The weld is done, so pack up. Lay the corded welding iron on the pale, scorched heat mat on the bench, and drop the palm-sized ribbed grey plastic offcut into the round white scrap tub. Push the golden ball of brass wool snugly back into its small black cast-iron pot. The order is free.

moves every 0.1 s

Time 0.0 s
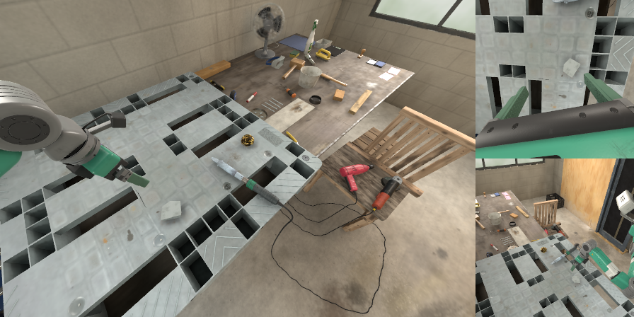C554 R428596306507598521585505447110e377564225

hold
R502505499501497499500
R505513498503493497496
R507521496505488496500
R508526495507485496500
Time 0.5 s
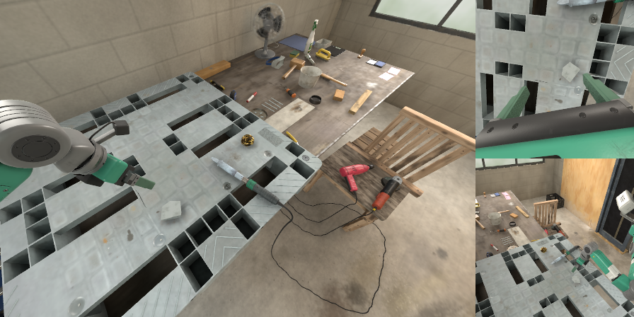C554 R430602305508596526590504457106e377569223

R509530494508483496497
R509532494509483496495
R509531494510483496500
R509530494510483496497
R509530494509483497500
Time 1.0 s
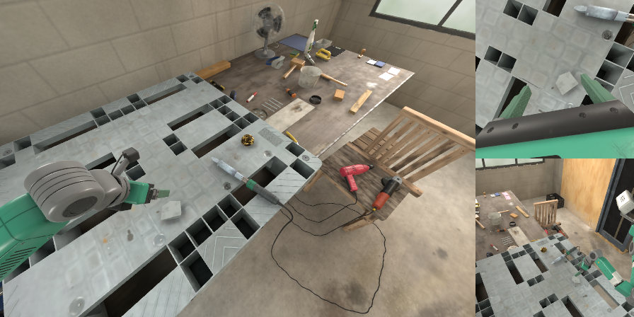C554 R434617302504590543599502487098e377584213

R509531494509483498500
R508530494510483499500
R508530494510483499497
R507525495509485500500
R506520496507488500500
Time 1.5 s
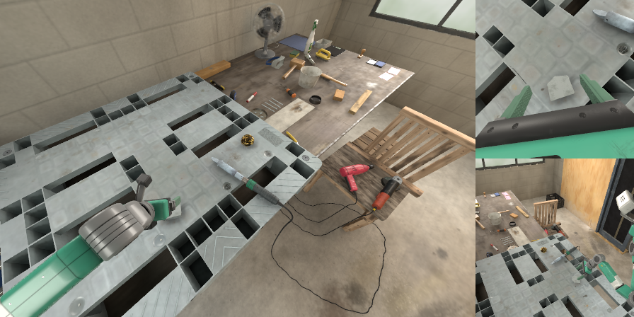C554 R438631299491582557599500515095e383600206

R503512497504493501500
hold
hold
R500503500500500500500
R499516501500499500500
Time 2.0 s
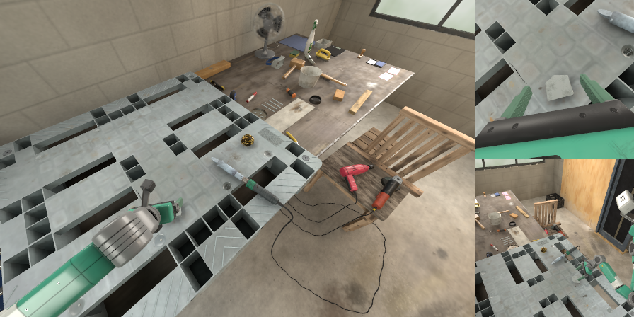C554 R439635299488580558598500519095e385603205

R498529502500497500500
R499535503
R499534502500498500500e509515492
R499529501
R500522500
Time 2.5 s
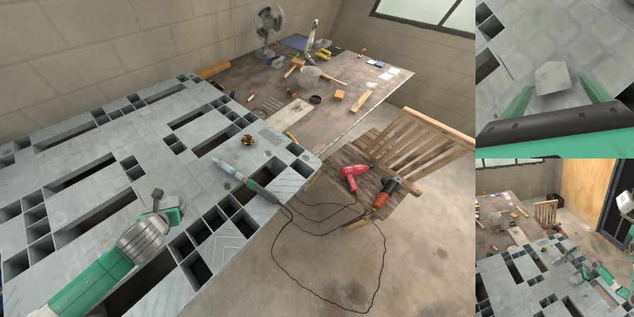C555 R438650300486580558597500523095e388610202

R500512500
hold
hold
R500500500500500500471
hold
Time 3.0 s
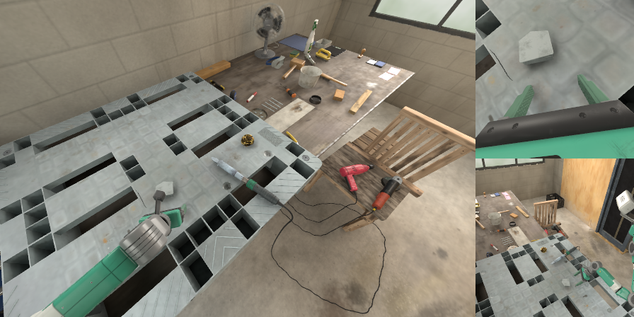C554 R438652300486580558597500523076e389610201

hold
hold
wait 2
R497490506500500500517
R493480513500501500529
R487476524501501500500
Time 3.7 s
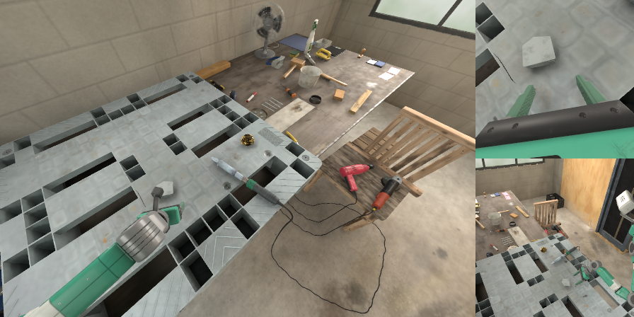C554 R437649302487580558597500522092e388609203

R482479533
R478489539
R478500539501500500500
R485512526
R493519513
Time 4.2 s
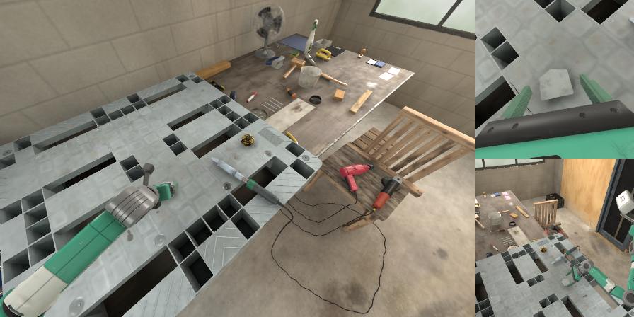C554 R428645319487580559598500522095e387605213

R498522504
R499518501
R499511500
hold
hold
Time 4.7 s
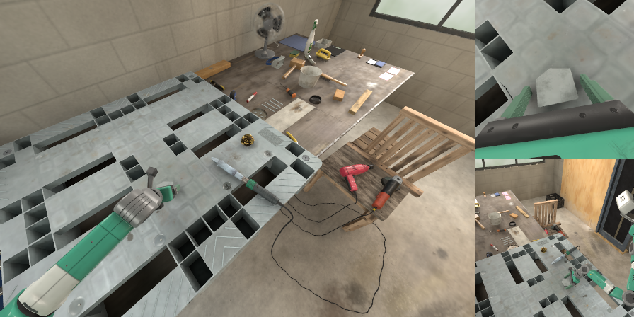C554 R427652320487580559598500522095e389608212

R501500499500500500471
hold
hold
hold
hold
hold
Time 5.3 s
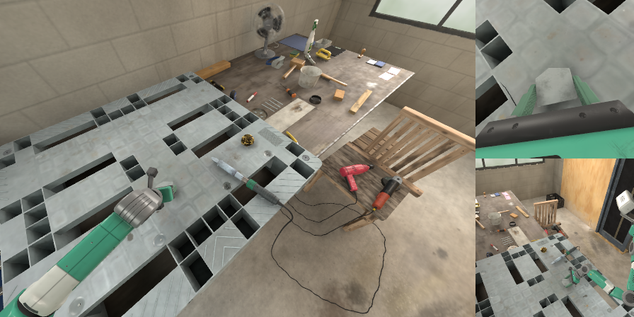C554 R427652320487580559598500522069e389608212

R500491500
R500482500
R499473501
R500471501
R500474500
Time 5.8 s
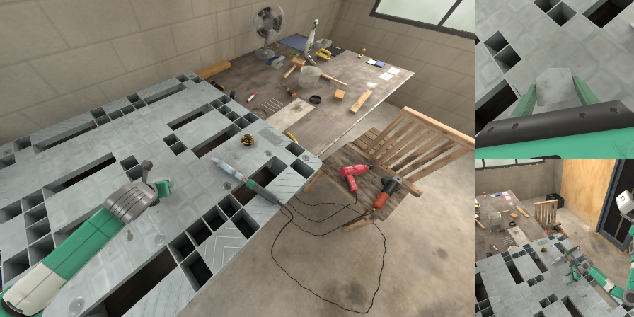C554 R427642320487580559598500522069e387604214

R500481500
R500490500
hold
hold
hold
B502500501
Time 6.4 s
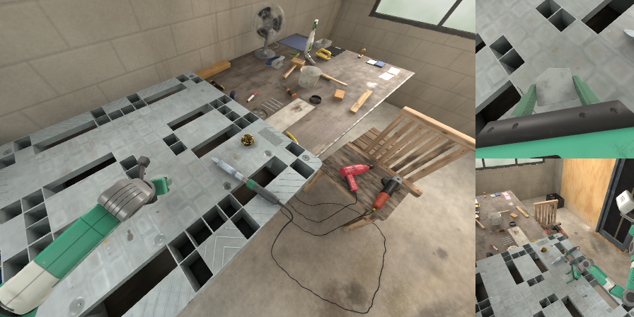C554 R427638320487580559598500522069e386602215

B505500502
B510500503
B514500504
B518500506
B521500508
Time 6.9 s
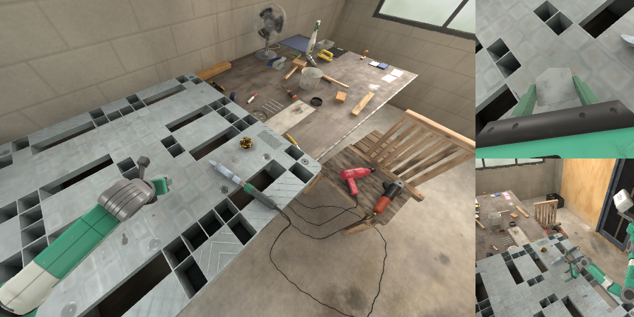C555 R427638320487580559598500522069e385602214

B525500509
B529500510
B533500511
B537499512
B540499513
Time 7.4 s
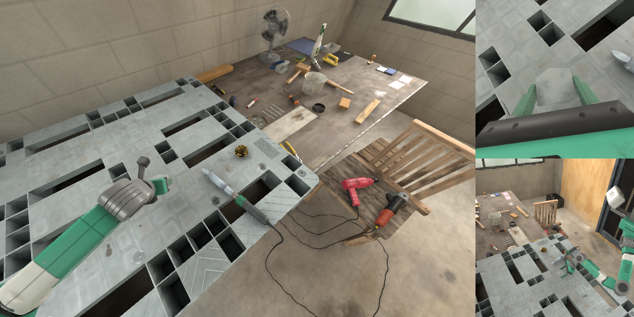C555 R427638320487580559598500522069e384602214

B544499515
B547497516
B550496516
B553497517
B555496519
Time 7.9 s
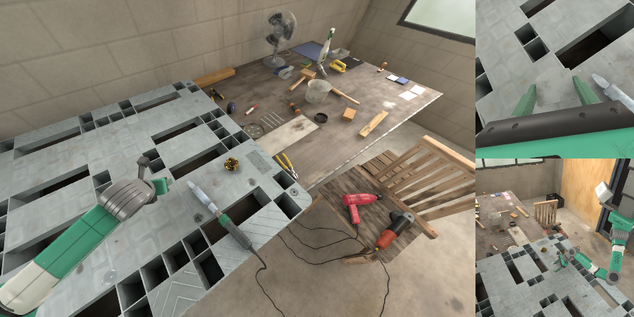C554 R427638320487580559598500522069e383602213

B559494520
B561493520
B564491521
B566490522
B568490523
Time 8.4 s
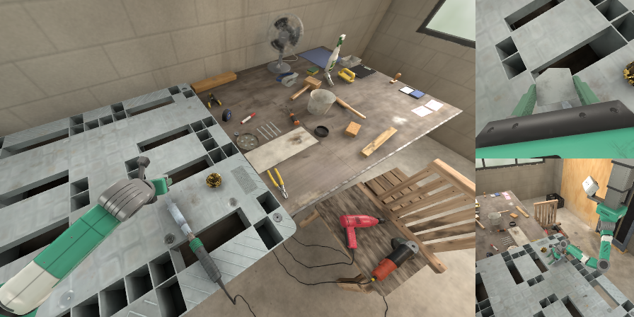C555 R427638320487580559598500522069e383602213

B569488523
B571485523
B571484523
B571484524
B573482524
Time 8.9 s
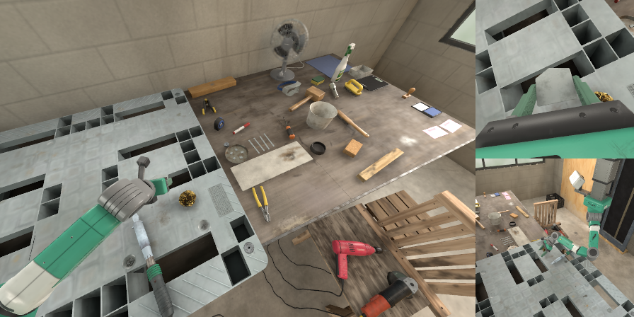C554 R427638320487580559598500522069e382602214

B574480524
B574478525
B572477525
B571477524
B571475524
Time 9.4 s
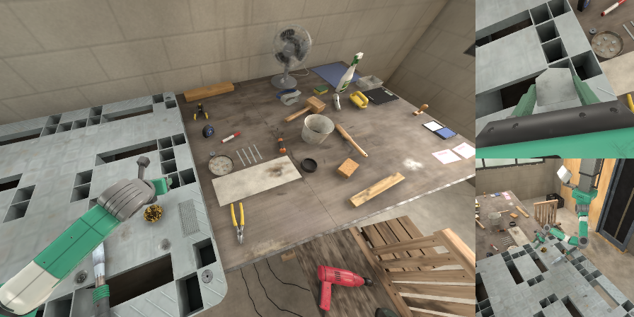C554 R427638320487580559598500522069e382602214

B570473524
B568473524
B566473523
B565472523
B562471522
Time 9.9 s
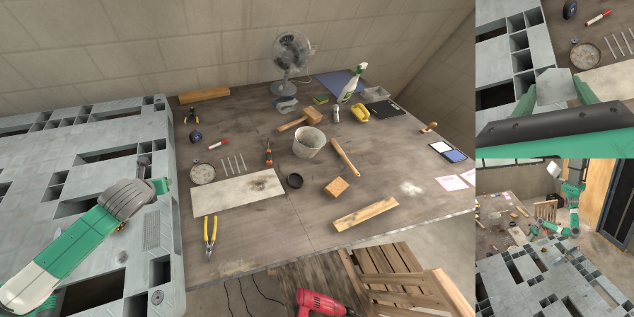C554 R427638320487580559598500522069e382602214

B561470522
B559471521
B556471520
B552472519
B549473519
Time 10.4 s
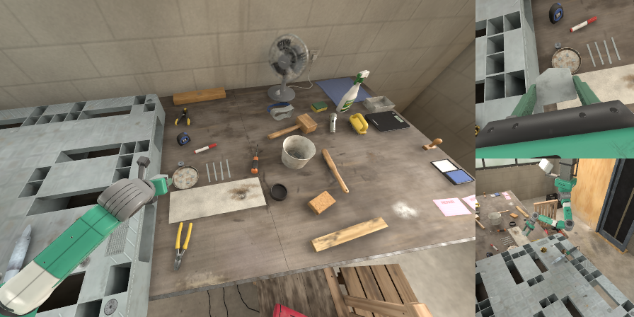C555 R427638320487580559598500522069e383602215

B547472518
B544473517
B540475516
B537477515
B535478514
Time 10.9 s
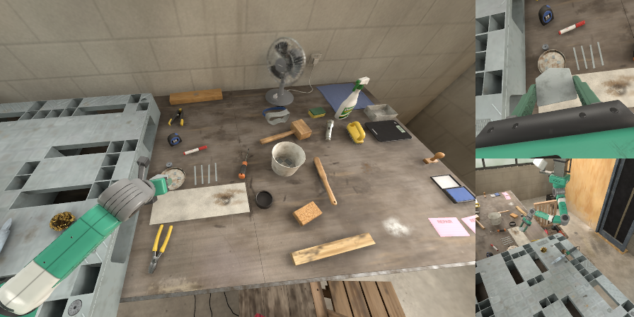C555 R427638320487580559598500522069e383602215

B531479512
B528481511
B524483510
B521484509
B518487507
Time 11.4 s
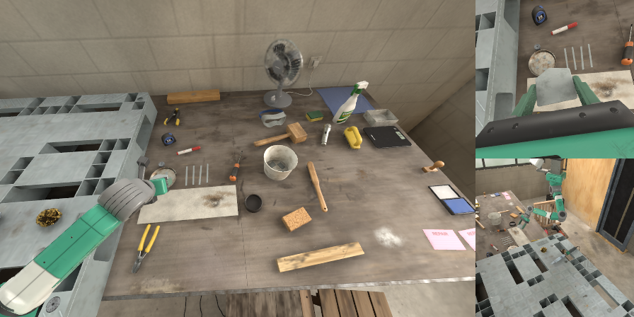C555 R427638320487580559598500522069e384602215

B515490506
B511492505
B508494504
B505496502
hold
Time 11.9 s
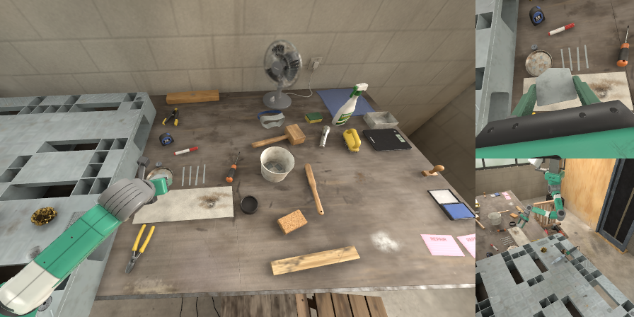C554 R427638320487580559598500522069e385602215

hold
hold
hold
R503500501
R515501506500502500500
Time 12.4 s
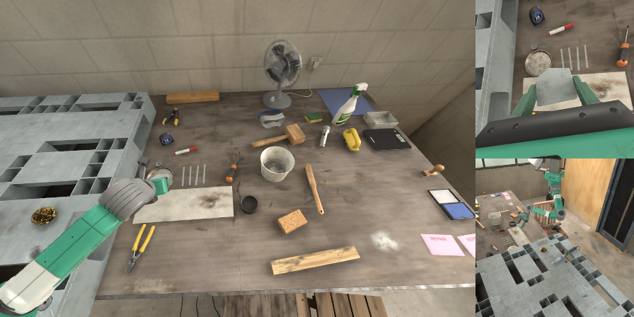C555 R428638320487580559598500522069e386602215

R529502512501505500500
R544503517501508500500
R552504520501509500500
R557504522501510500500
R556504522501509500500
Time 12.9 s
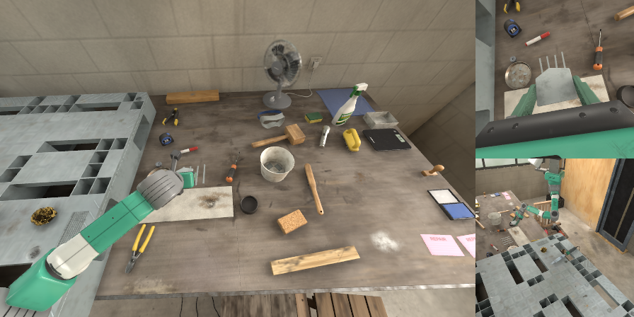C554 R451640329495579561600500508069e392605230

R557504521501509500500
R557504522502510500500
R557504522502510500500
R557504522502510500500
R556503521502509499500
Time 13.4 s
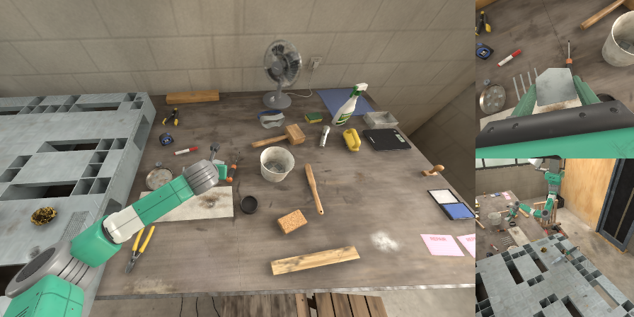C554 R480643340505578563600500491069e407606250

R556503521502510499500
R556504521502510500500e534494532
R556504522502510500500e535492531
R555503521502509499500
R556503521502509499500
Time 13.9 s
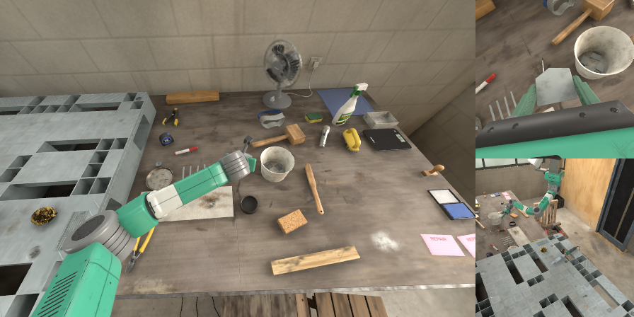C554 R508645351516576563597500476069e424603266

R557503522502510499500
R556503522502510499500
R555503521502510499500
R555504521502510499500
R554510521502509499500
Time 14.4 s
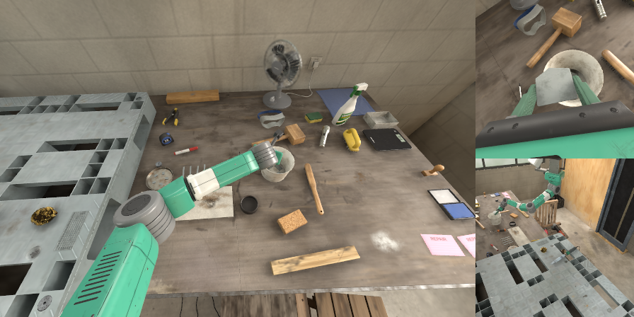C554 R537647362527574561591500459069e447599276

R548518519502508499500
R532531511
R513539505501503499500
R501539501
R498531501501500500515
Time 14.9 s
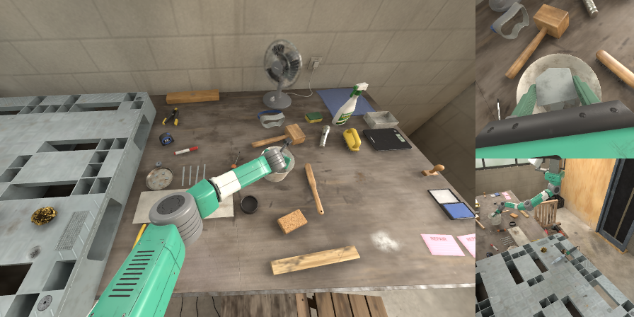C554 R548663366532573560588500453069e464601277

R499517500
R498506500
hold
hold
R500500500
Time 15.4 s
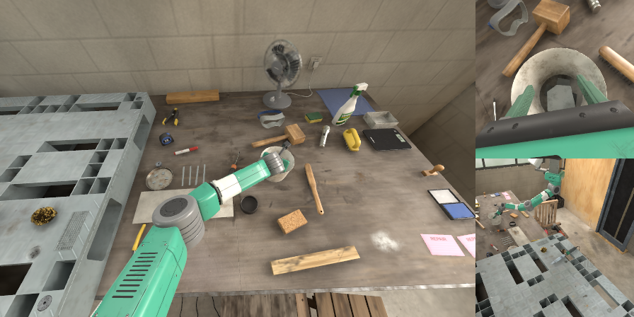C554 R548666366532573561589500454084e465603276

hold
hold
R500498500
R497486500e491492504
R492472500
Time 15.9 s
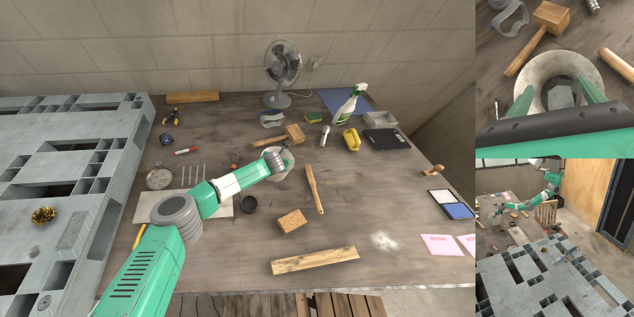C555 R547663366532573561589500454084e464602276

R480462499500498500500
R468462496499496500500
R455471495499493500500
R446482495499492500500
R443490493499491500500
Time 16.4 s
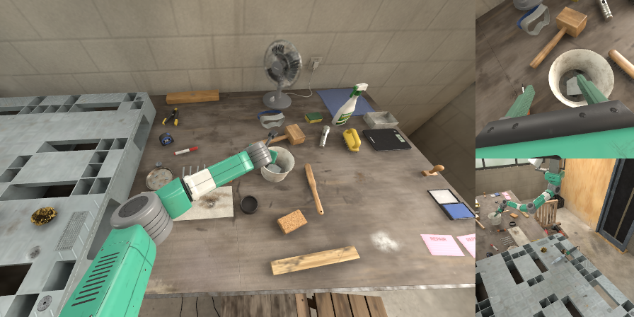C554 R528649363526573563593500462084e445600276

R442492493499490501503
R441492494499490501500
R441492493499490500500e461502483
R441492493499490500500
R442492493499490500500
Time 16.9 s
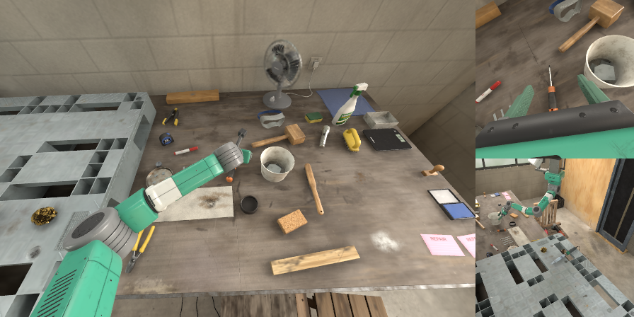C554 R498644360515574566598500479087e425602267

R443493493499490501500
R441492493499490501500
R442492493499490500500
R441492493499490500503
R442492493499490500500e473496478
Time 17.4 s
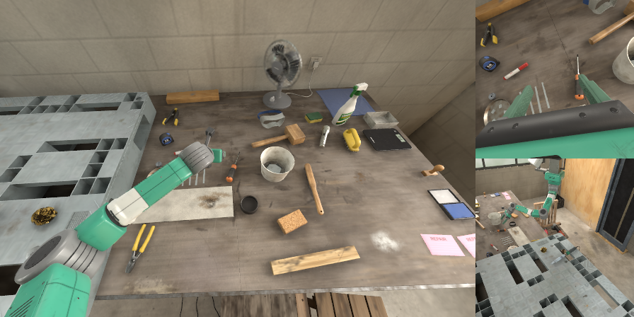C554 R469640356503575566600500495090e410603256

R442491493499490500500
R442492493499490500500
R443492492499491500500
R444492493499491501500
R445492493499491501500
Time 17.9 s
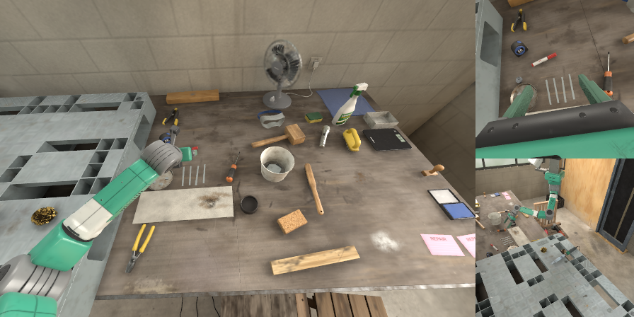C554 R441636352492576565599500512090e398601244

R455494494499492500500
R466496495499494500500
R482497498
hold
hold
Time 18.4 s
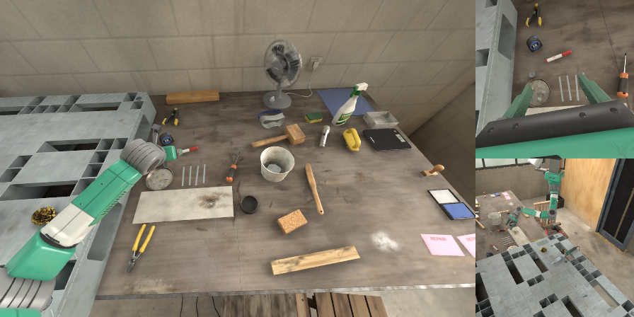C554 R429634351488577563598500518090e394600239

hold
B500501503
B499501511
R499500500 B497501523
B496503536
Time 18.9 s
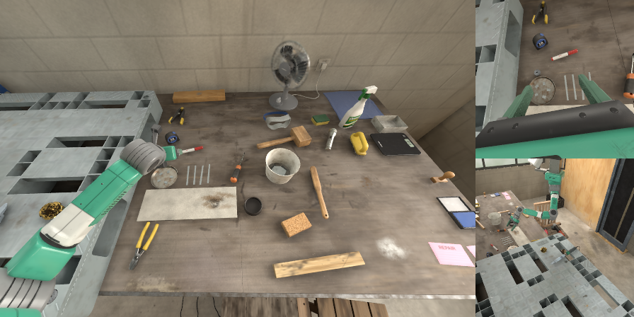C555 R429634351488577563598500518090e394600240

B495505547
B494505557
B493506565
B493507572
B493508576
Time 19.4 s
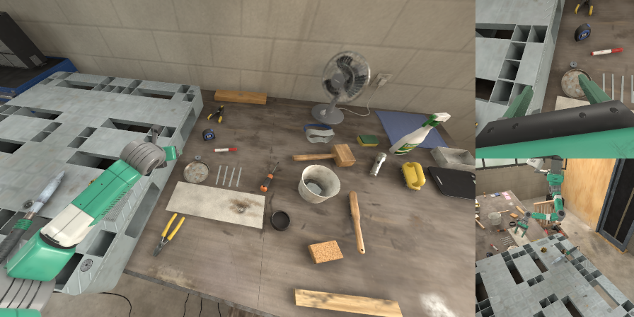C554 R429634351488576563598500518090e395600241

B493509577
B494509576
B495509574
B495509571
B496508563
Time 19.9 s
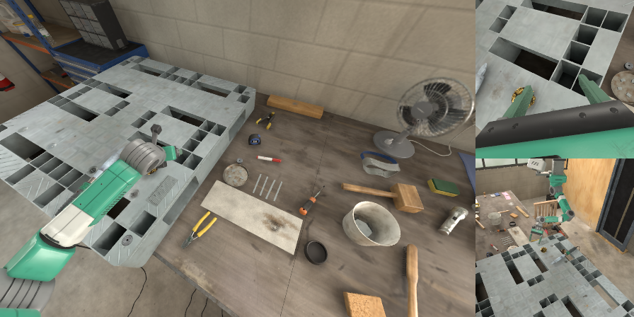C554 R429634351488577563598500518090e395600240

B497507555
B498506546
B499505534
B499503522
B499501510
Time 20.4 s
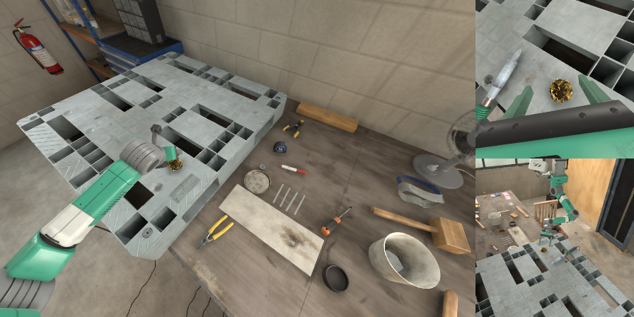C554 R429634351488577563598500518090e394600239

hold
hold
hold
hold
R502514502
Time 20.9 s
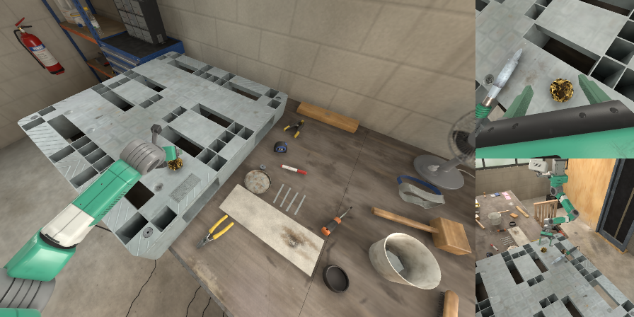C554 R429635351488576563598500518090e394600239

R504527503
R506533503
R505530503501500500500
R503526502
R501521500
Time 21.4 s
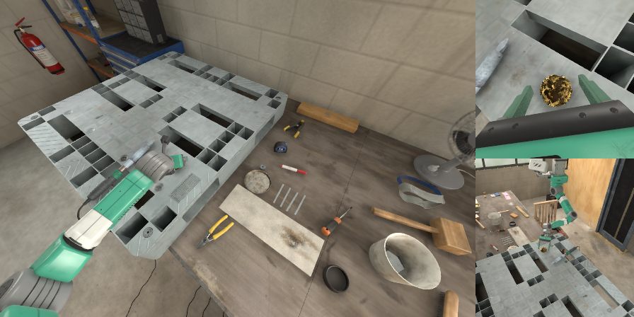C554 R431649352488576564598500518090e398606238

R500512500
hold
hold
R500500500500500500465
hold
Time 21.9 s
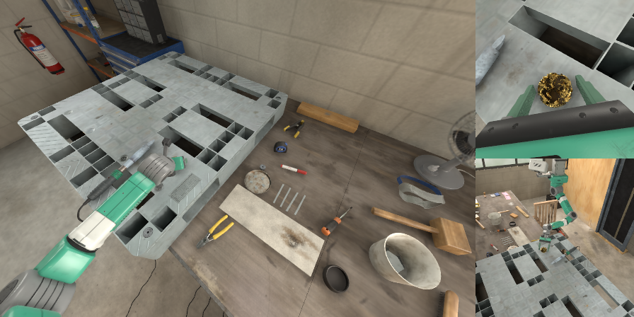C554 R431651352488576564598500518068e398608238

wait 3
R500500500500500500496
hold
hold
R503485498
R509471495500501500500
R523466489499506500500
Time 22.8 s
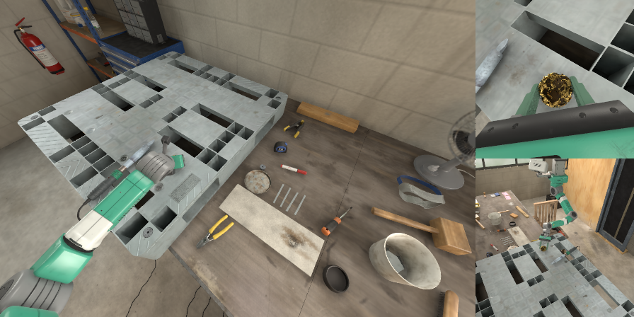C554 R432646351488576564598500518058e397606238

R536472483499511500500
R547482477499516500500e495492500
R553493474499518499500e497496499
R556498473499519499500
R556500472498519500500
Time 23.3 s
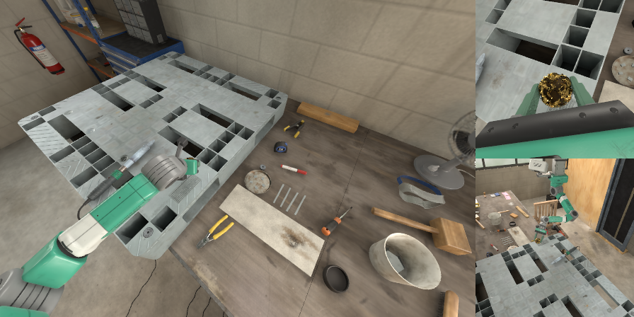C554 R455638340505577564600500493058e396603238

R556500472499519500500
R556500473499519500500
R556501472499518500500
R555500472499518500500
R556501471499518499500
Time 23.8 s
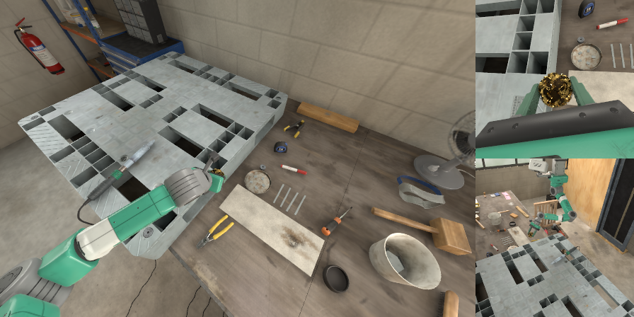C554 R483638326523578558593501462058e399604243

R556502471499518499500
R554504472499518500500
R554506472500518500500
R553509472500518500500
R553511472500517500500
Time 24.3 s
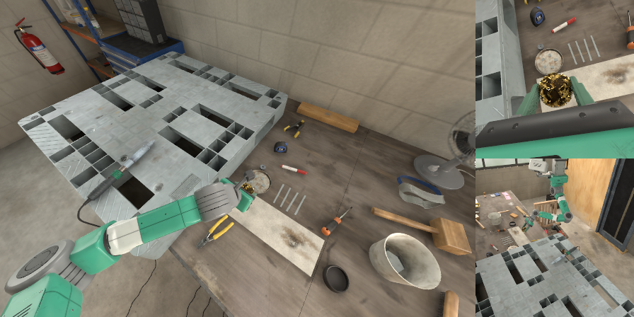C554 R510640312540578548576500435058e407605251

R552513472499517500500
R553514471499517499500
R552514472500517499500
R552515471500517500500
R552515472500517500500
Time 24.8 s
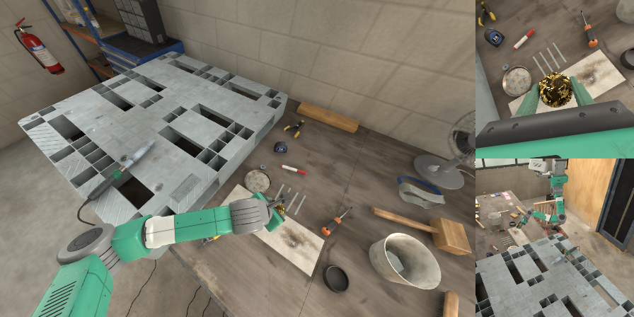C554 R537647298552579534554500416058e422608261

R552515471500518499500
R551514471500517499500
R551514472500517499500
R551514472500517499500
R548514473500516499500e540497514
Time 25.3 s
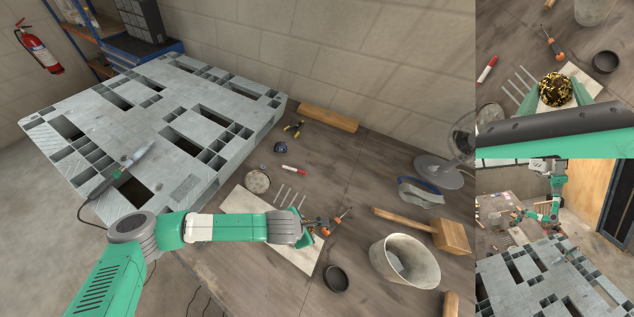C554 R563655284560578517527500404058e441610268

R539511477500513499500
R528507485500510499500
R515504492
R506502497500502500500
R501500500
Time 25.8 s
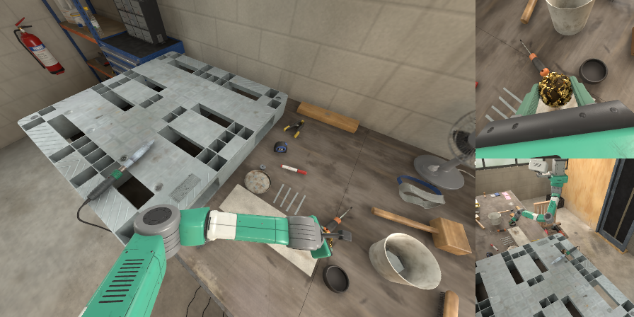C554 R576659276562578507512500401058e452608272

hold
hold
hold
R507503487
R514507473
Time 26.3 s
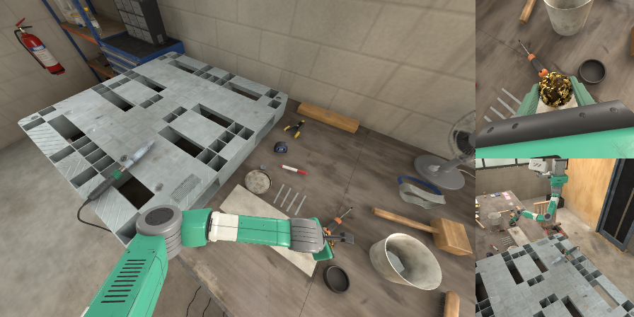C554 R577659273562578507512499401058e453609271

R522511460
R525514454
R526518452501500500500
R524522455
R516529469
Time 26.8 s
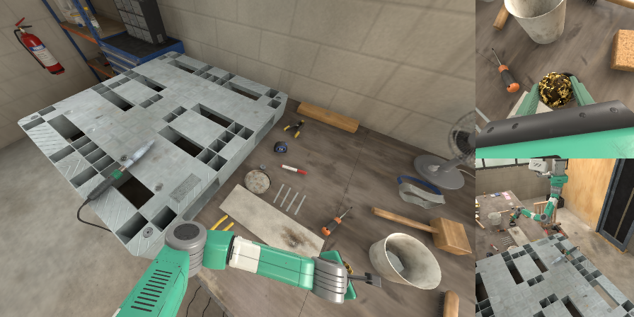C554 R589668251562578508512500401058e466619264

R509533484
R502529495
R500522498
R499517500
R499515501
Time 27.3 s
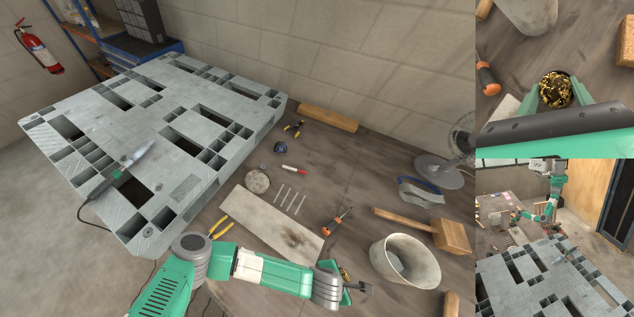C554 R590681249562578508512500401058e469624259

R500510501
hold
hold
hold
R501501499499501500500
R501501498499501500517
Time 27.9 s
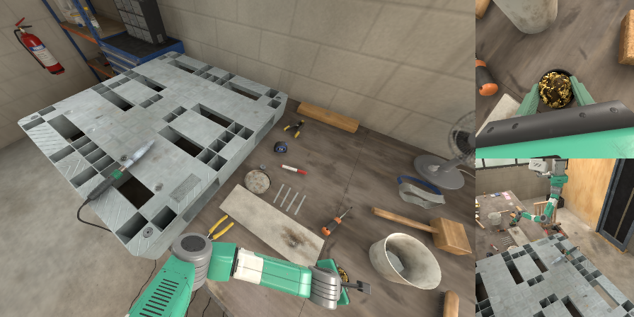C554 R591682249562578507512500401062e469625258

R501501498
hold
R500501500
R500500500
R499494500
R498487500
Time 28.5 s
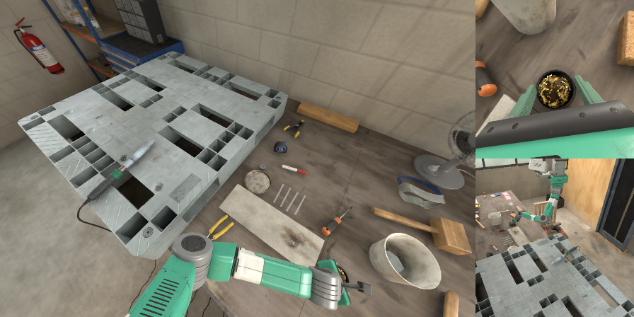C554 R591682248562578507511500401075e469624258

R498485501
R498487500
R499492500
hold
hold
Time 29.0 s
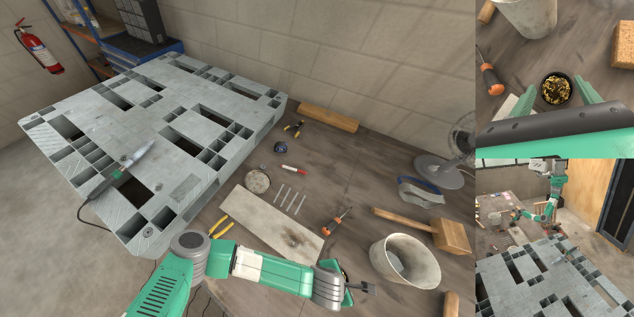C554 R590676249562578507511500401075e468623260

R500500500500500500460
R500500500500500500460
R500500500500500500460
R500500500500500500477
hold
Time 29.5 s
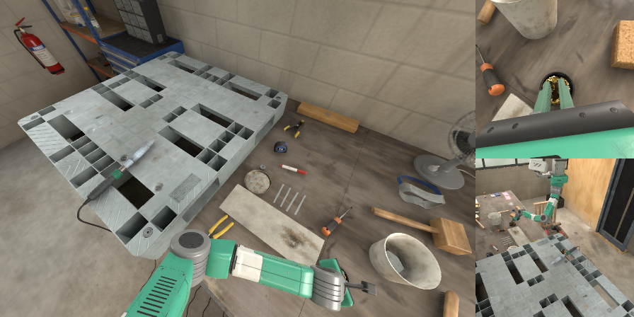C554 R590676249562578507511500401015e468623260

hold
R500501500
R500503500
R500506500
R500507500
R500507500
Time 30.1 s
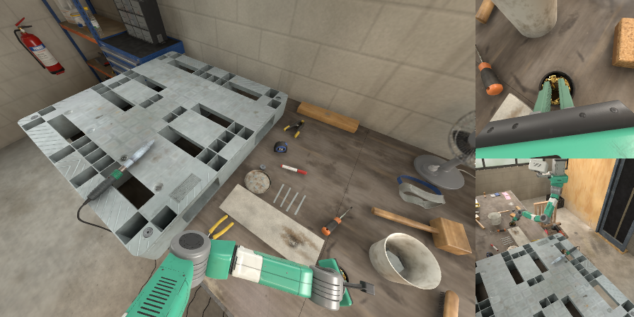C554 R590678249563578507511500401015e468624259

R500506500
hold
hold
R495493502
R488480506500499501504
R476472516500497500500e476487513
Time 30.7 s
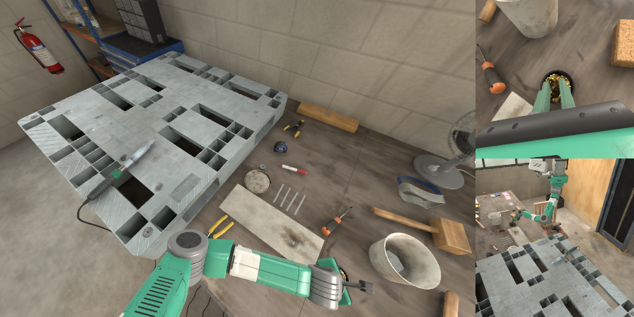C555 R588674250562578507512500401019e466623260

R466474525500496500504e465486513
R457478532500494501500
R455482533500493501504
R456484534500493501500
R455484534500493501504
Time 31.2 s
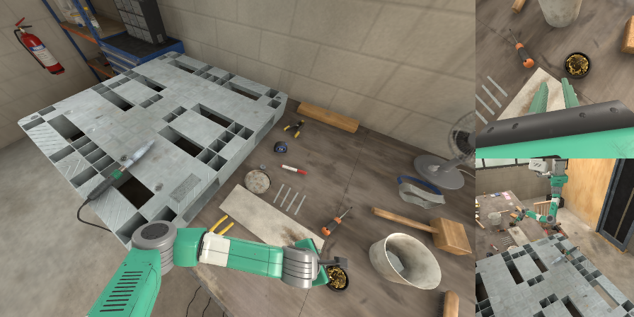C554 R568664264561578514522500402027e446617264

R454483534499493501500
R454484533499493501505
R454484532500494501500
R453484532500493501504
R453485531500493500500
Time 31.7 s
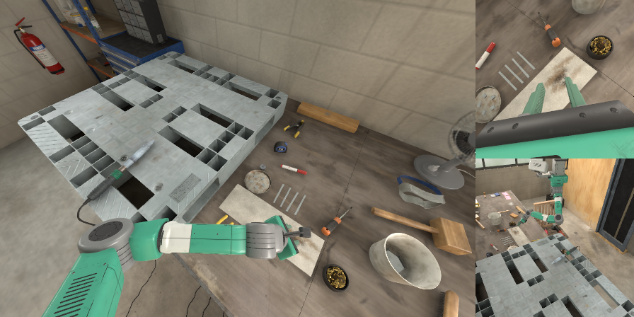C554 R545655281558579520533500406040e424608263

R453485530500493500504
R452484529500493501500
R451484528500493501504
R452485526500494500500
R451485526500493500504e465474482
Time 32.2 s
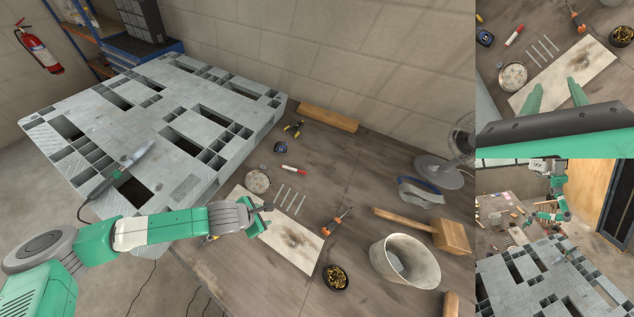C554 R521647295555579527544500410048e405597255

R450486525500493500500
R449487525500493500504
R447489524500493500500
R448490523500493500503
R448492522500493500500
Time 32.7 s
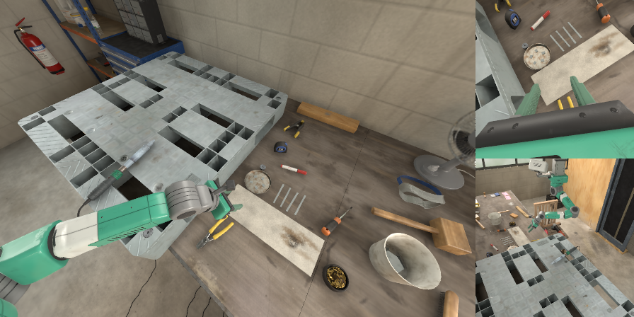C554 R495641307552579534555500416059e390585244

R447494521500493500503
R446495520500493500500
R446496519501493500503
R445498518501493500500
R445499518500493500503
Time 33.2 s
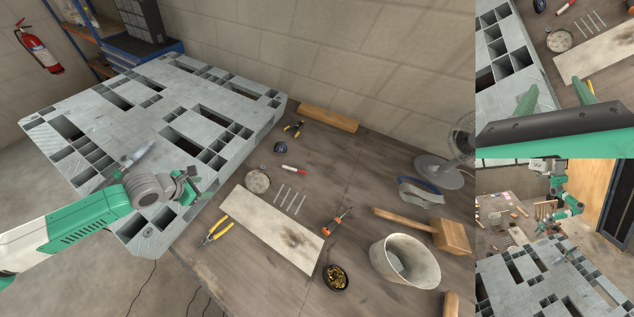C554 R467639317547578540565500424065e381578231

R445499517500493500500
R444499517500493500500
R444500515501493500500
R444500516501493500504
R444500514501493500500
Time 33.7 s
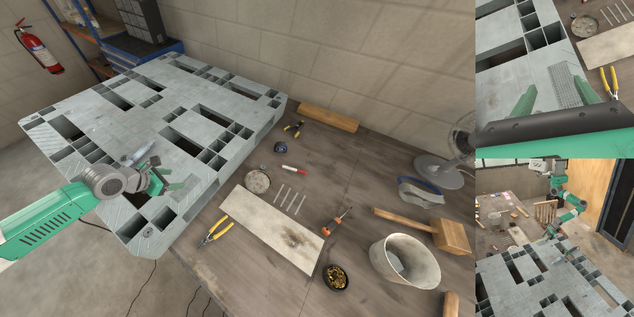C555 R439639325542578546573500432072e377576222

R443499514501493499500
R443500512501493499500
R443500511500493500500
R443499510500492500500
R443499509501492500500
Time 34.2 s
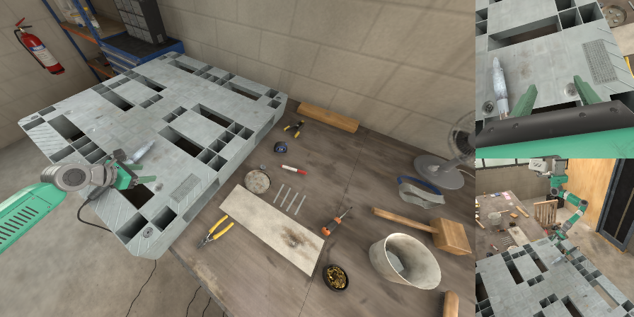C554 R411638331538577552581500441072e376577217

R442498507501493500500
R443497507501493500500
R444495507501493500500
R446496505501493500500
R456496504501495500500
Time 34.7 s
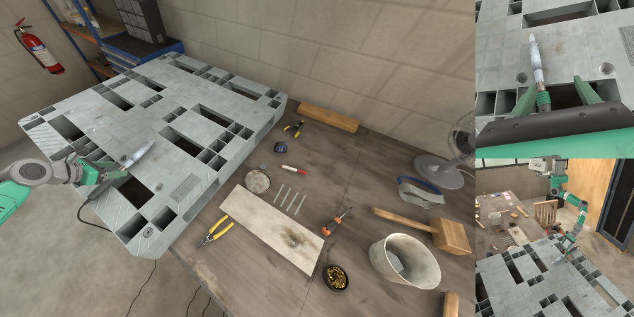C554 R382636334532576557587500451072e377579216

R468497503500496500500
R483498502
R493499501500499501500
hold
R500500500
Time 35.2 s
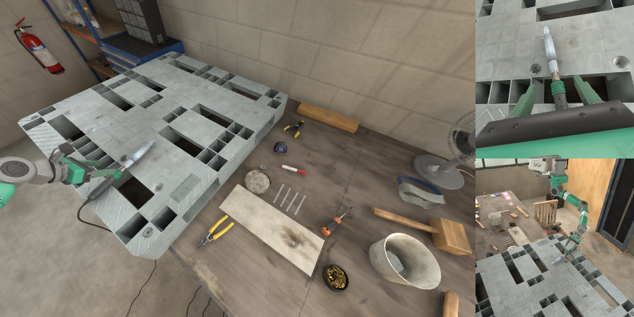C554 R373636335529576558589500454072e377579218

hold
hold
R500513501500499500500
R500527502
R501534503501499499500
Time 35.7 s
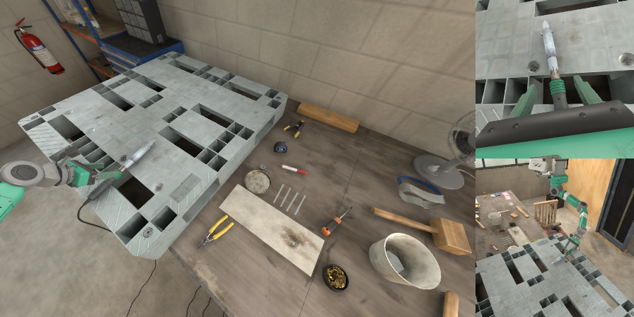C554 R373642336529576558589500455072e378582219

R500530502
R500525501
R500520501
R500512500
hold
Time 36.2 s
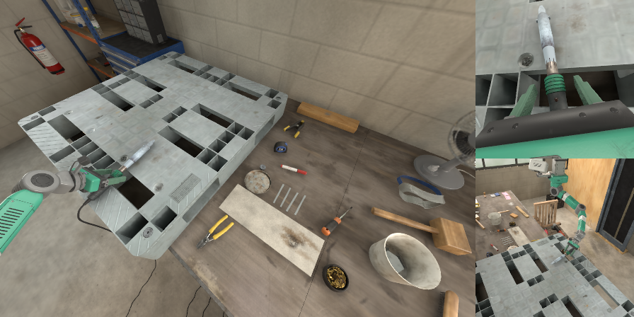C554 R373652336529575559590500456072e381589221

hold
R500500500500499500460
R500500500500499500460
R500500500500500500460
R500499500500500500460
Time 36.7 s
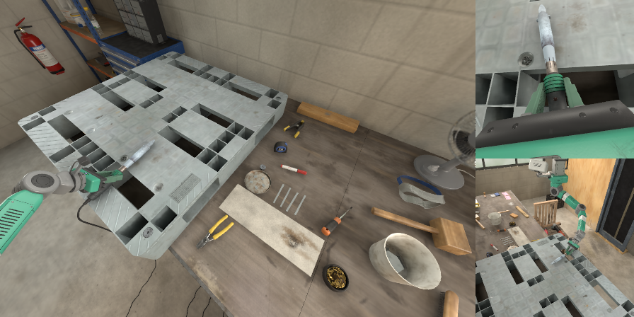C554 R373653336529575559590500456035e381588221

R500499501500500500490
R500499501500500500490
R500499501500500500490
hold
R499499500
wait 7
R499498500
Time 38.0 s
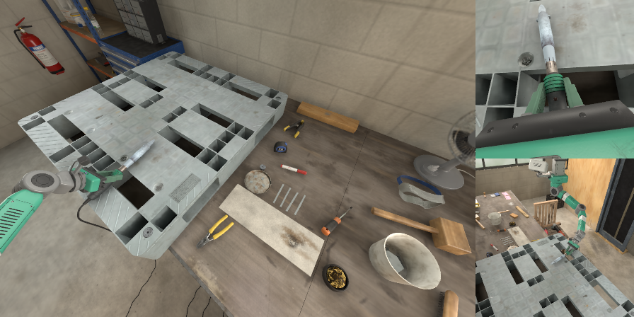C555 R373653336529575559590500456035e381588221

hold
hold
hold
hold
hold
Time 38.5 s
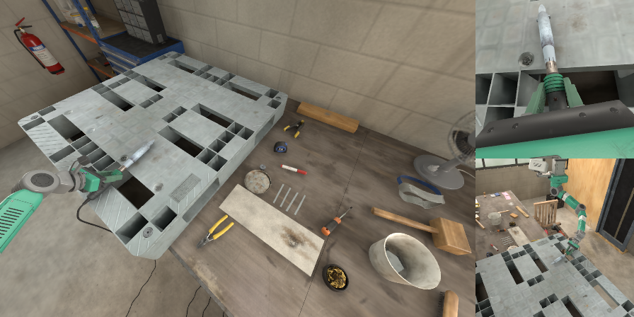C555 R373652336529575559590500456035e381588221

hold
R503485500
R508471499502501499500
R519462497503505499500
R532463493502509498500
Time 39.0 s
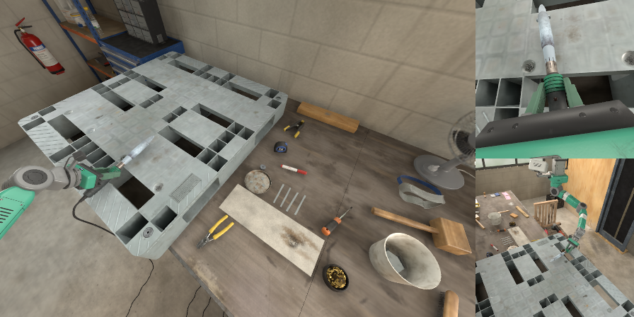C555 R377644335530575559589500454035e378584218

R544474491502514499500
R550488490501517499500
R555498489501519499500
R557499488501518499500
R557499488501518499500
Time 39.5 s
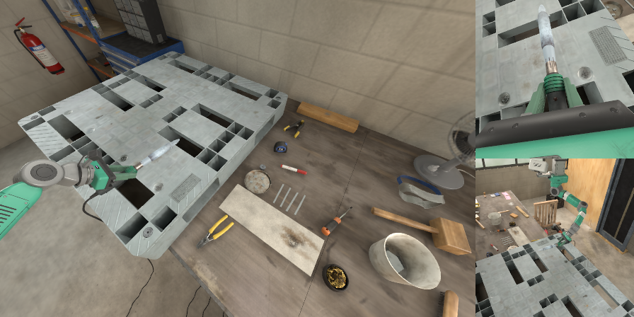C555 R401637330546574549572501431035e377582216

R558499487500518499500
R558499488500518499500
R558499487501518499500
R558499487501518498500
R558498487500518498500
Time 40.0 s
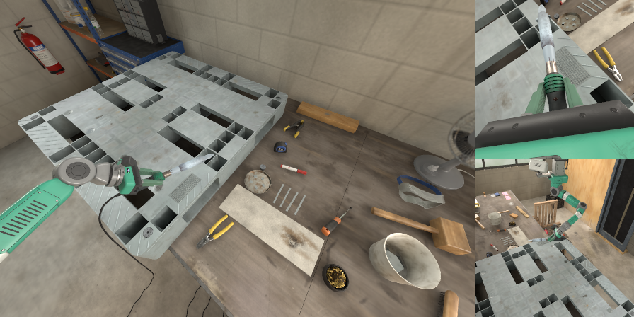C555 R430637323559574532547501412035e379583220

R557498488500518499500
R557499488501518499500e509508520
R556499487501518498500
R557499486500518498500
R556498487500518498500
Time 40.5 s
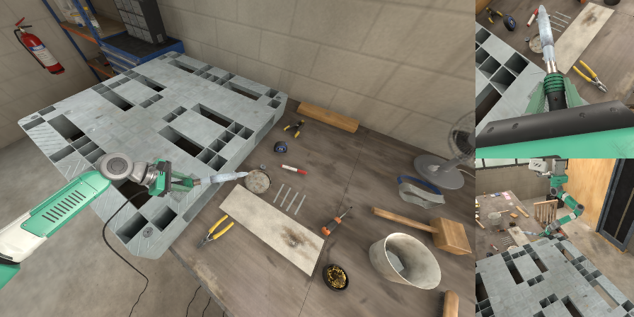C555 R458637317566575512518500402035e383585232

R556499487500518499500
R556500487500518498500
R555502487500518498500
R554506487500518498500
R553509487501517499500
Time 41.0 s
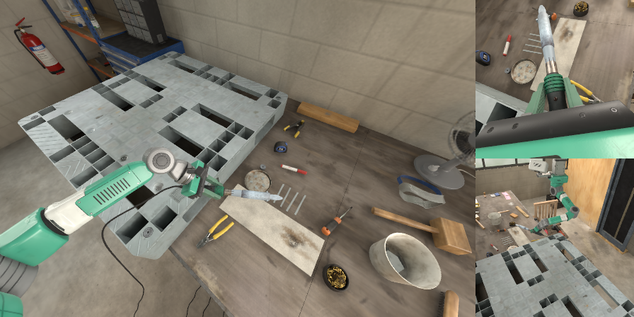C555 R486639310566574490486500401035e394587248

R552512487501517498500
R552514487500517498500
R552516488499517498500
R551517488500516499500
R549518489500516498500
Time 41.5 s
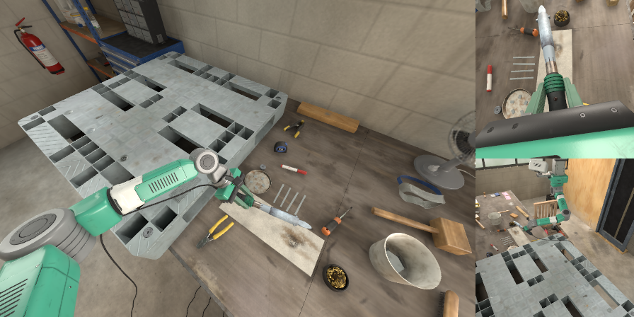C554 R512647303561574472458500409035e411591264

R547518489500515498500
R538514491500512499500
R526510493500509499500
R514505497
R506501500
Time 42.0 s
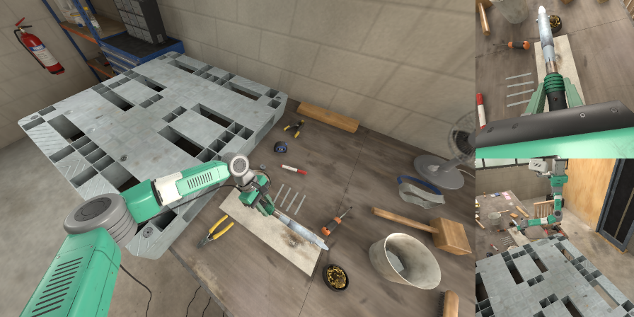C554 R529654299554574461441500419035e428594273

R501499500499501498500
R500499500
hold
hold
hold
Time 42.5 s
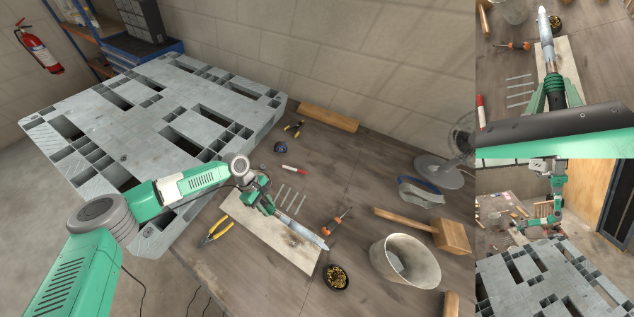C555 R529654299555574461441501419035e428595273

hold
hold
R502499500
hold
hold
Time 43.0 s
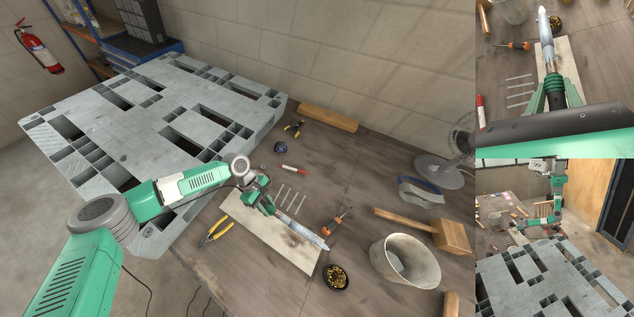C555 R530654299555574461441500419035e429595273

hold
hold
hold
hold
hold
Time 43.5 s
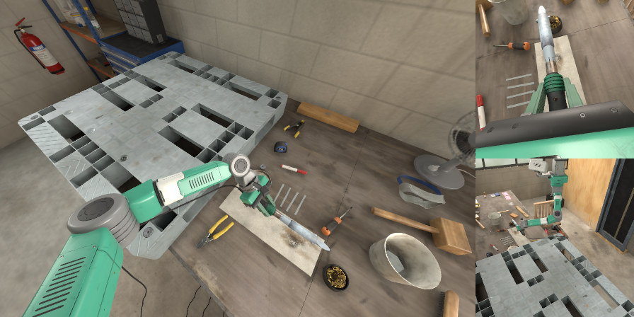C555 R530654299555574461441500419035e429595273

hold
hold
hold
R499511501499502499500
R498525503
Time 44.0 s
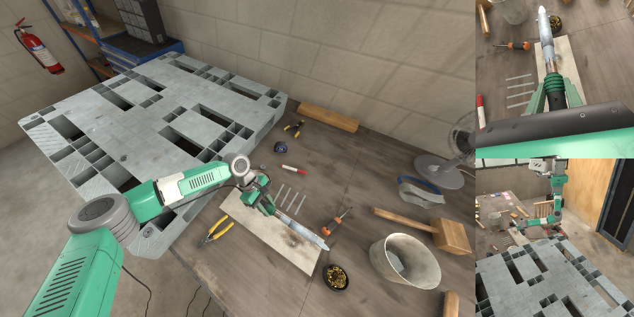C554 R529656299554574460441500420035e429595273

R498539503499503499500
R497544504500503499500
R497543504500504499500
R497537503
R498527502
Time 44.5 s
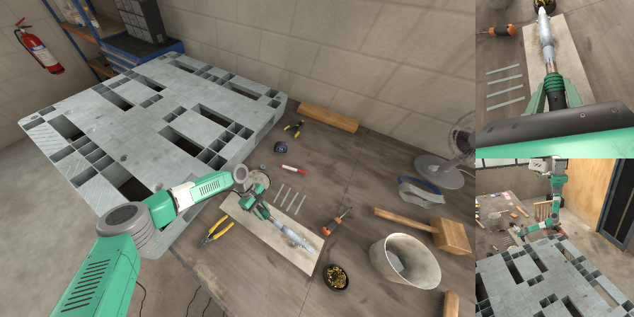C554 R528676301552574458437500423035e437604271

R499519501500501499500
R500514501
R501513500500500500529
hold
R500502500
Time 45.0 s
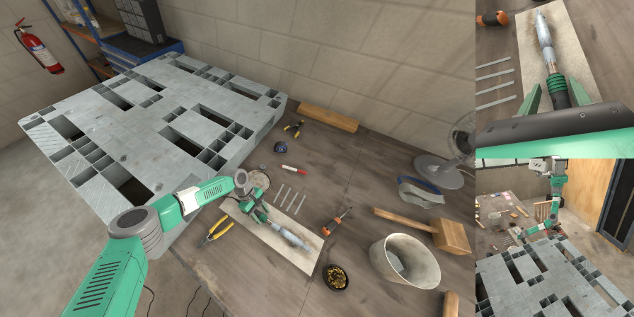C554 R528684301551575458437500423064e440607270

hold
hold
hold
hold
hold
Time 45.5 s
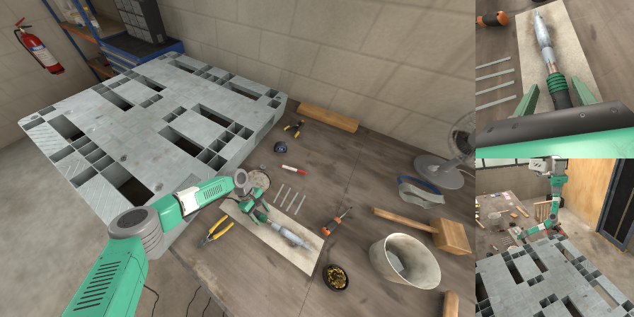C554 R528684301552574458437500423064e440607270

hold
R500485501
R499469501500500500512
R494454506
R488449510500501500534
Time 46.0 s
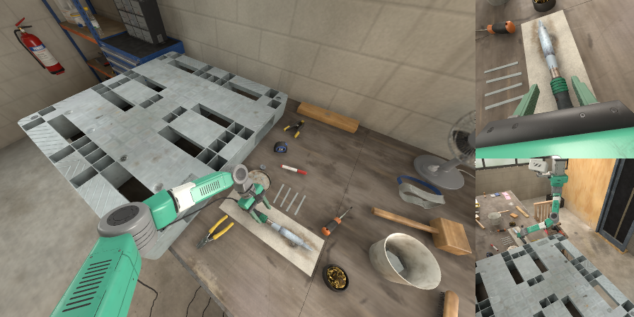C554 R527674302552575458437500423064e436602271

R480449516
R476454519499500500540
R478464518499500500523
R484473514
R491486508
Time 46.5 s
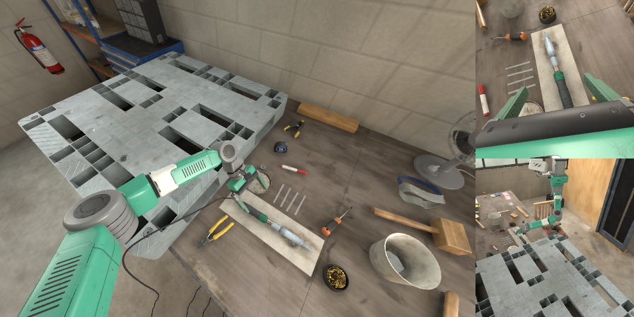C554 R517653310551575458436500423110e428592274

hold
hold
hold
hold
hold
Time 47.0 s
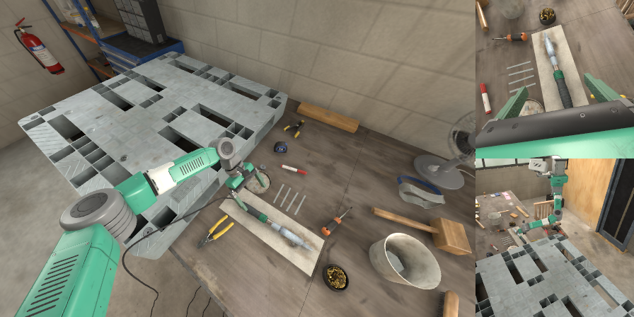C554 R516652311551575457436500423110e428591274

hold
hold
hold
hold
hold
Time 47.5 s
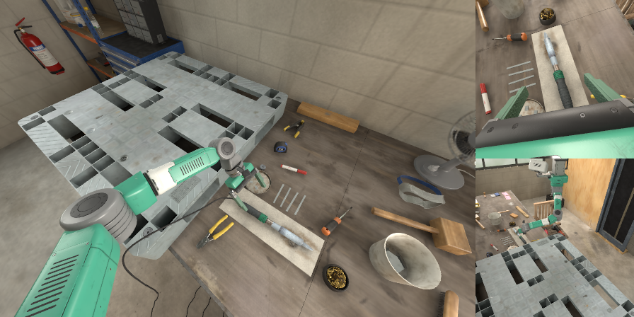C554 R516652311551575457436500423110e428591274

hold
hold
hold
hold
hold
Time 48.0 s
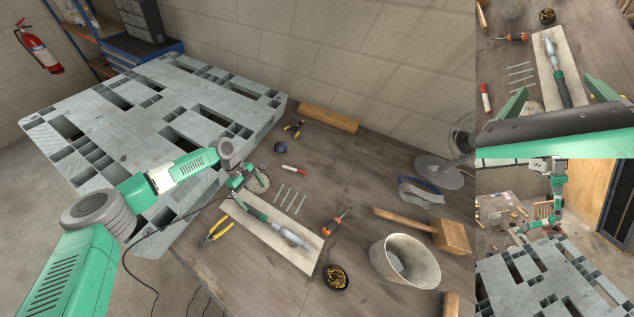C554 R516652311551575457436500423110e428591274

done
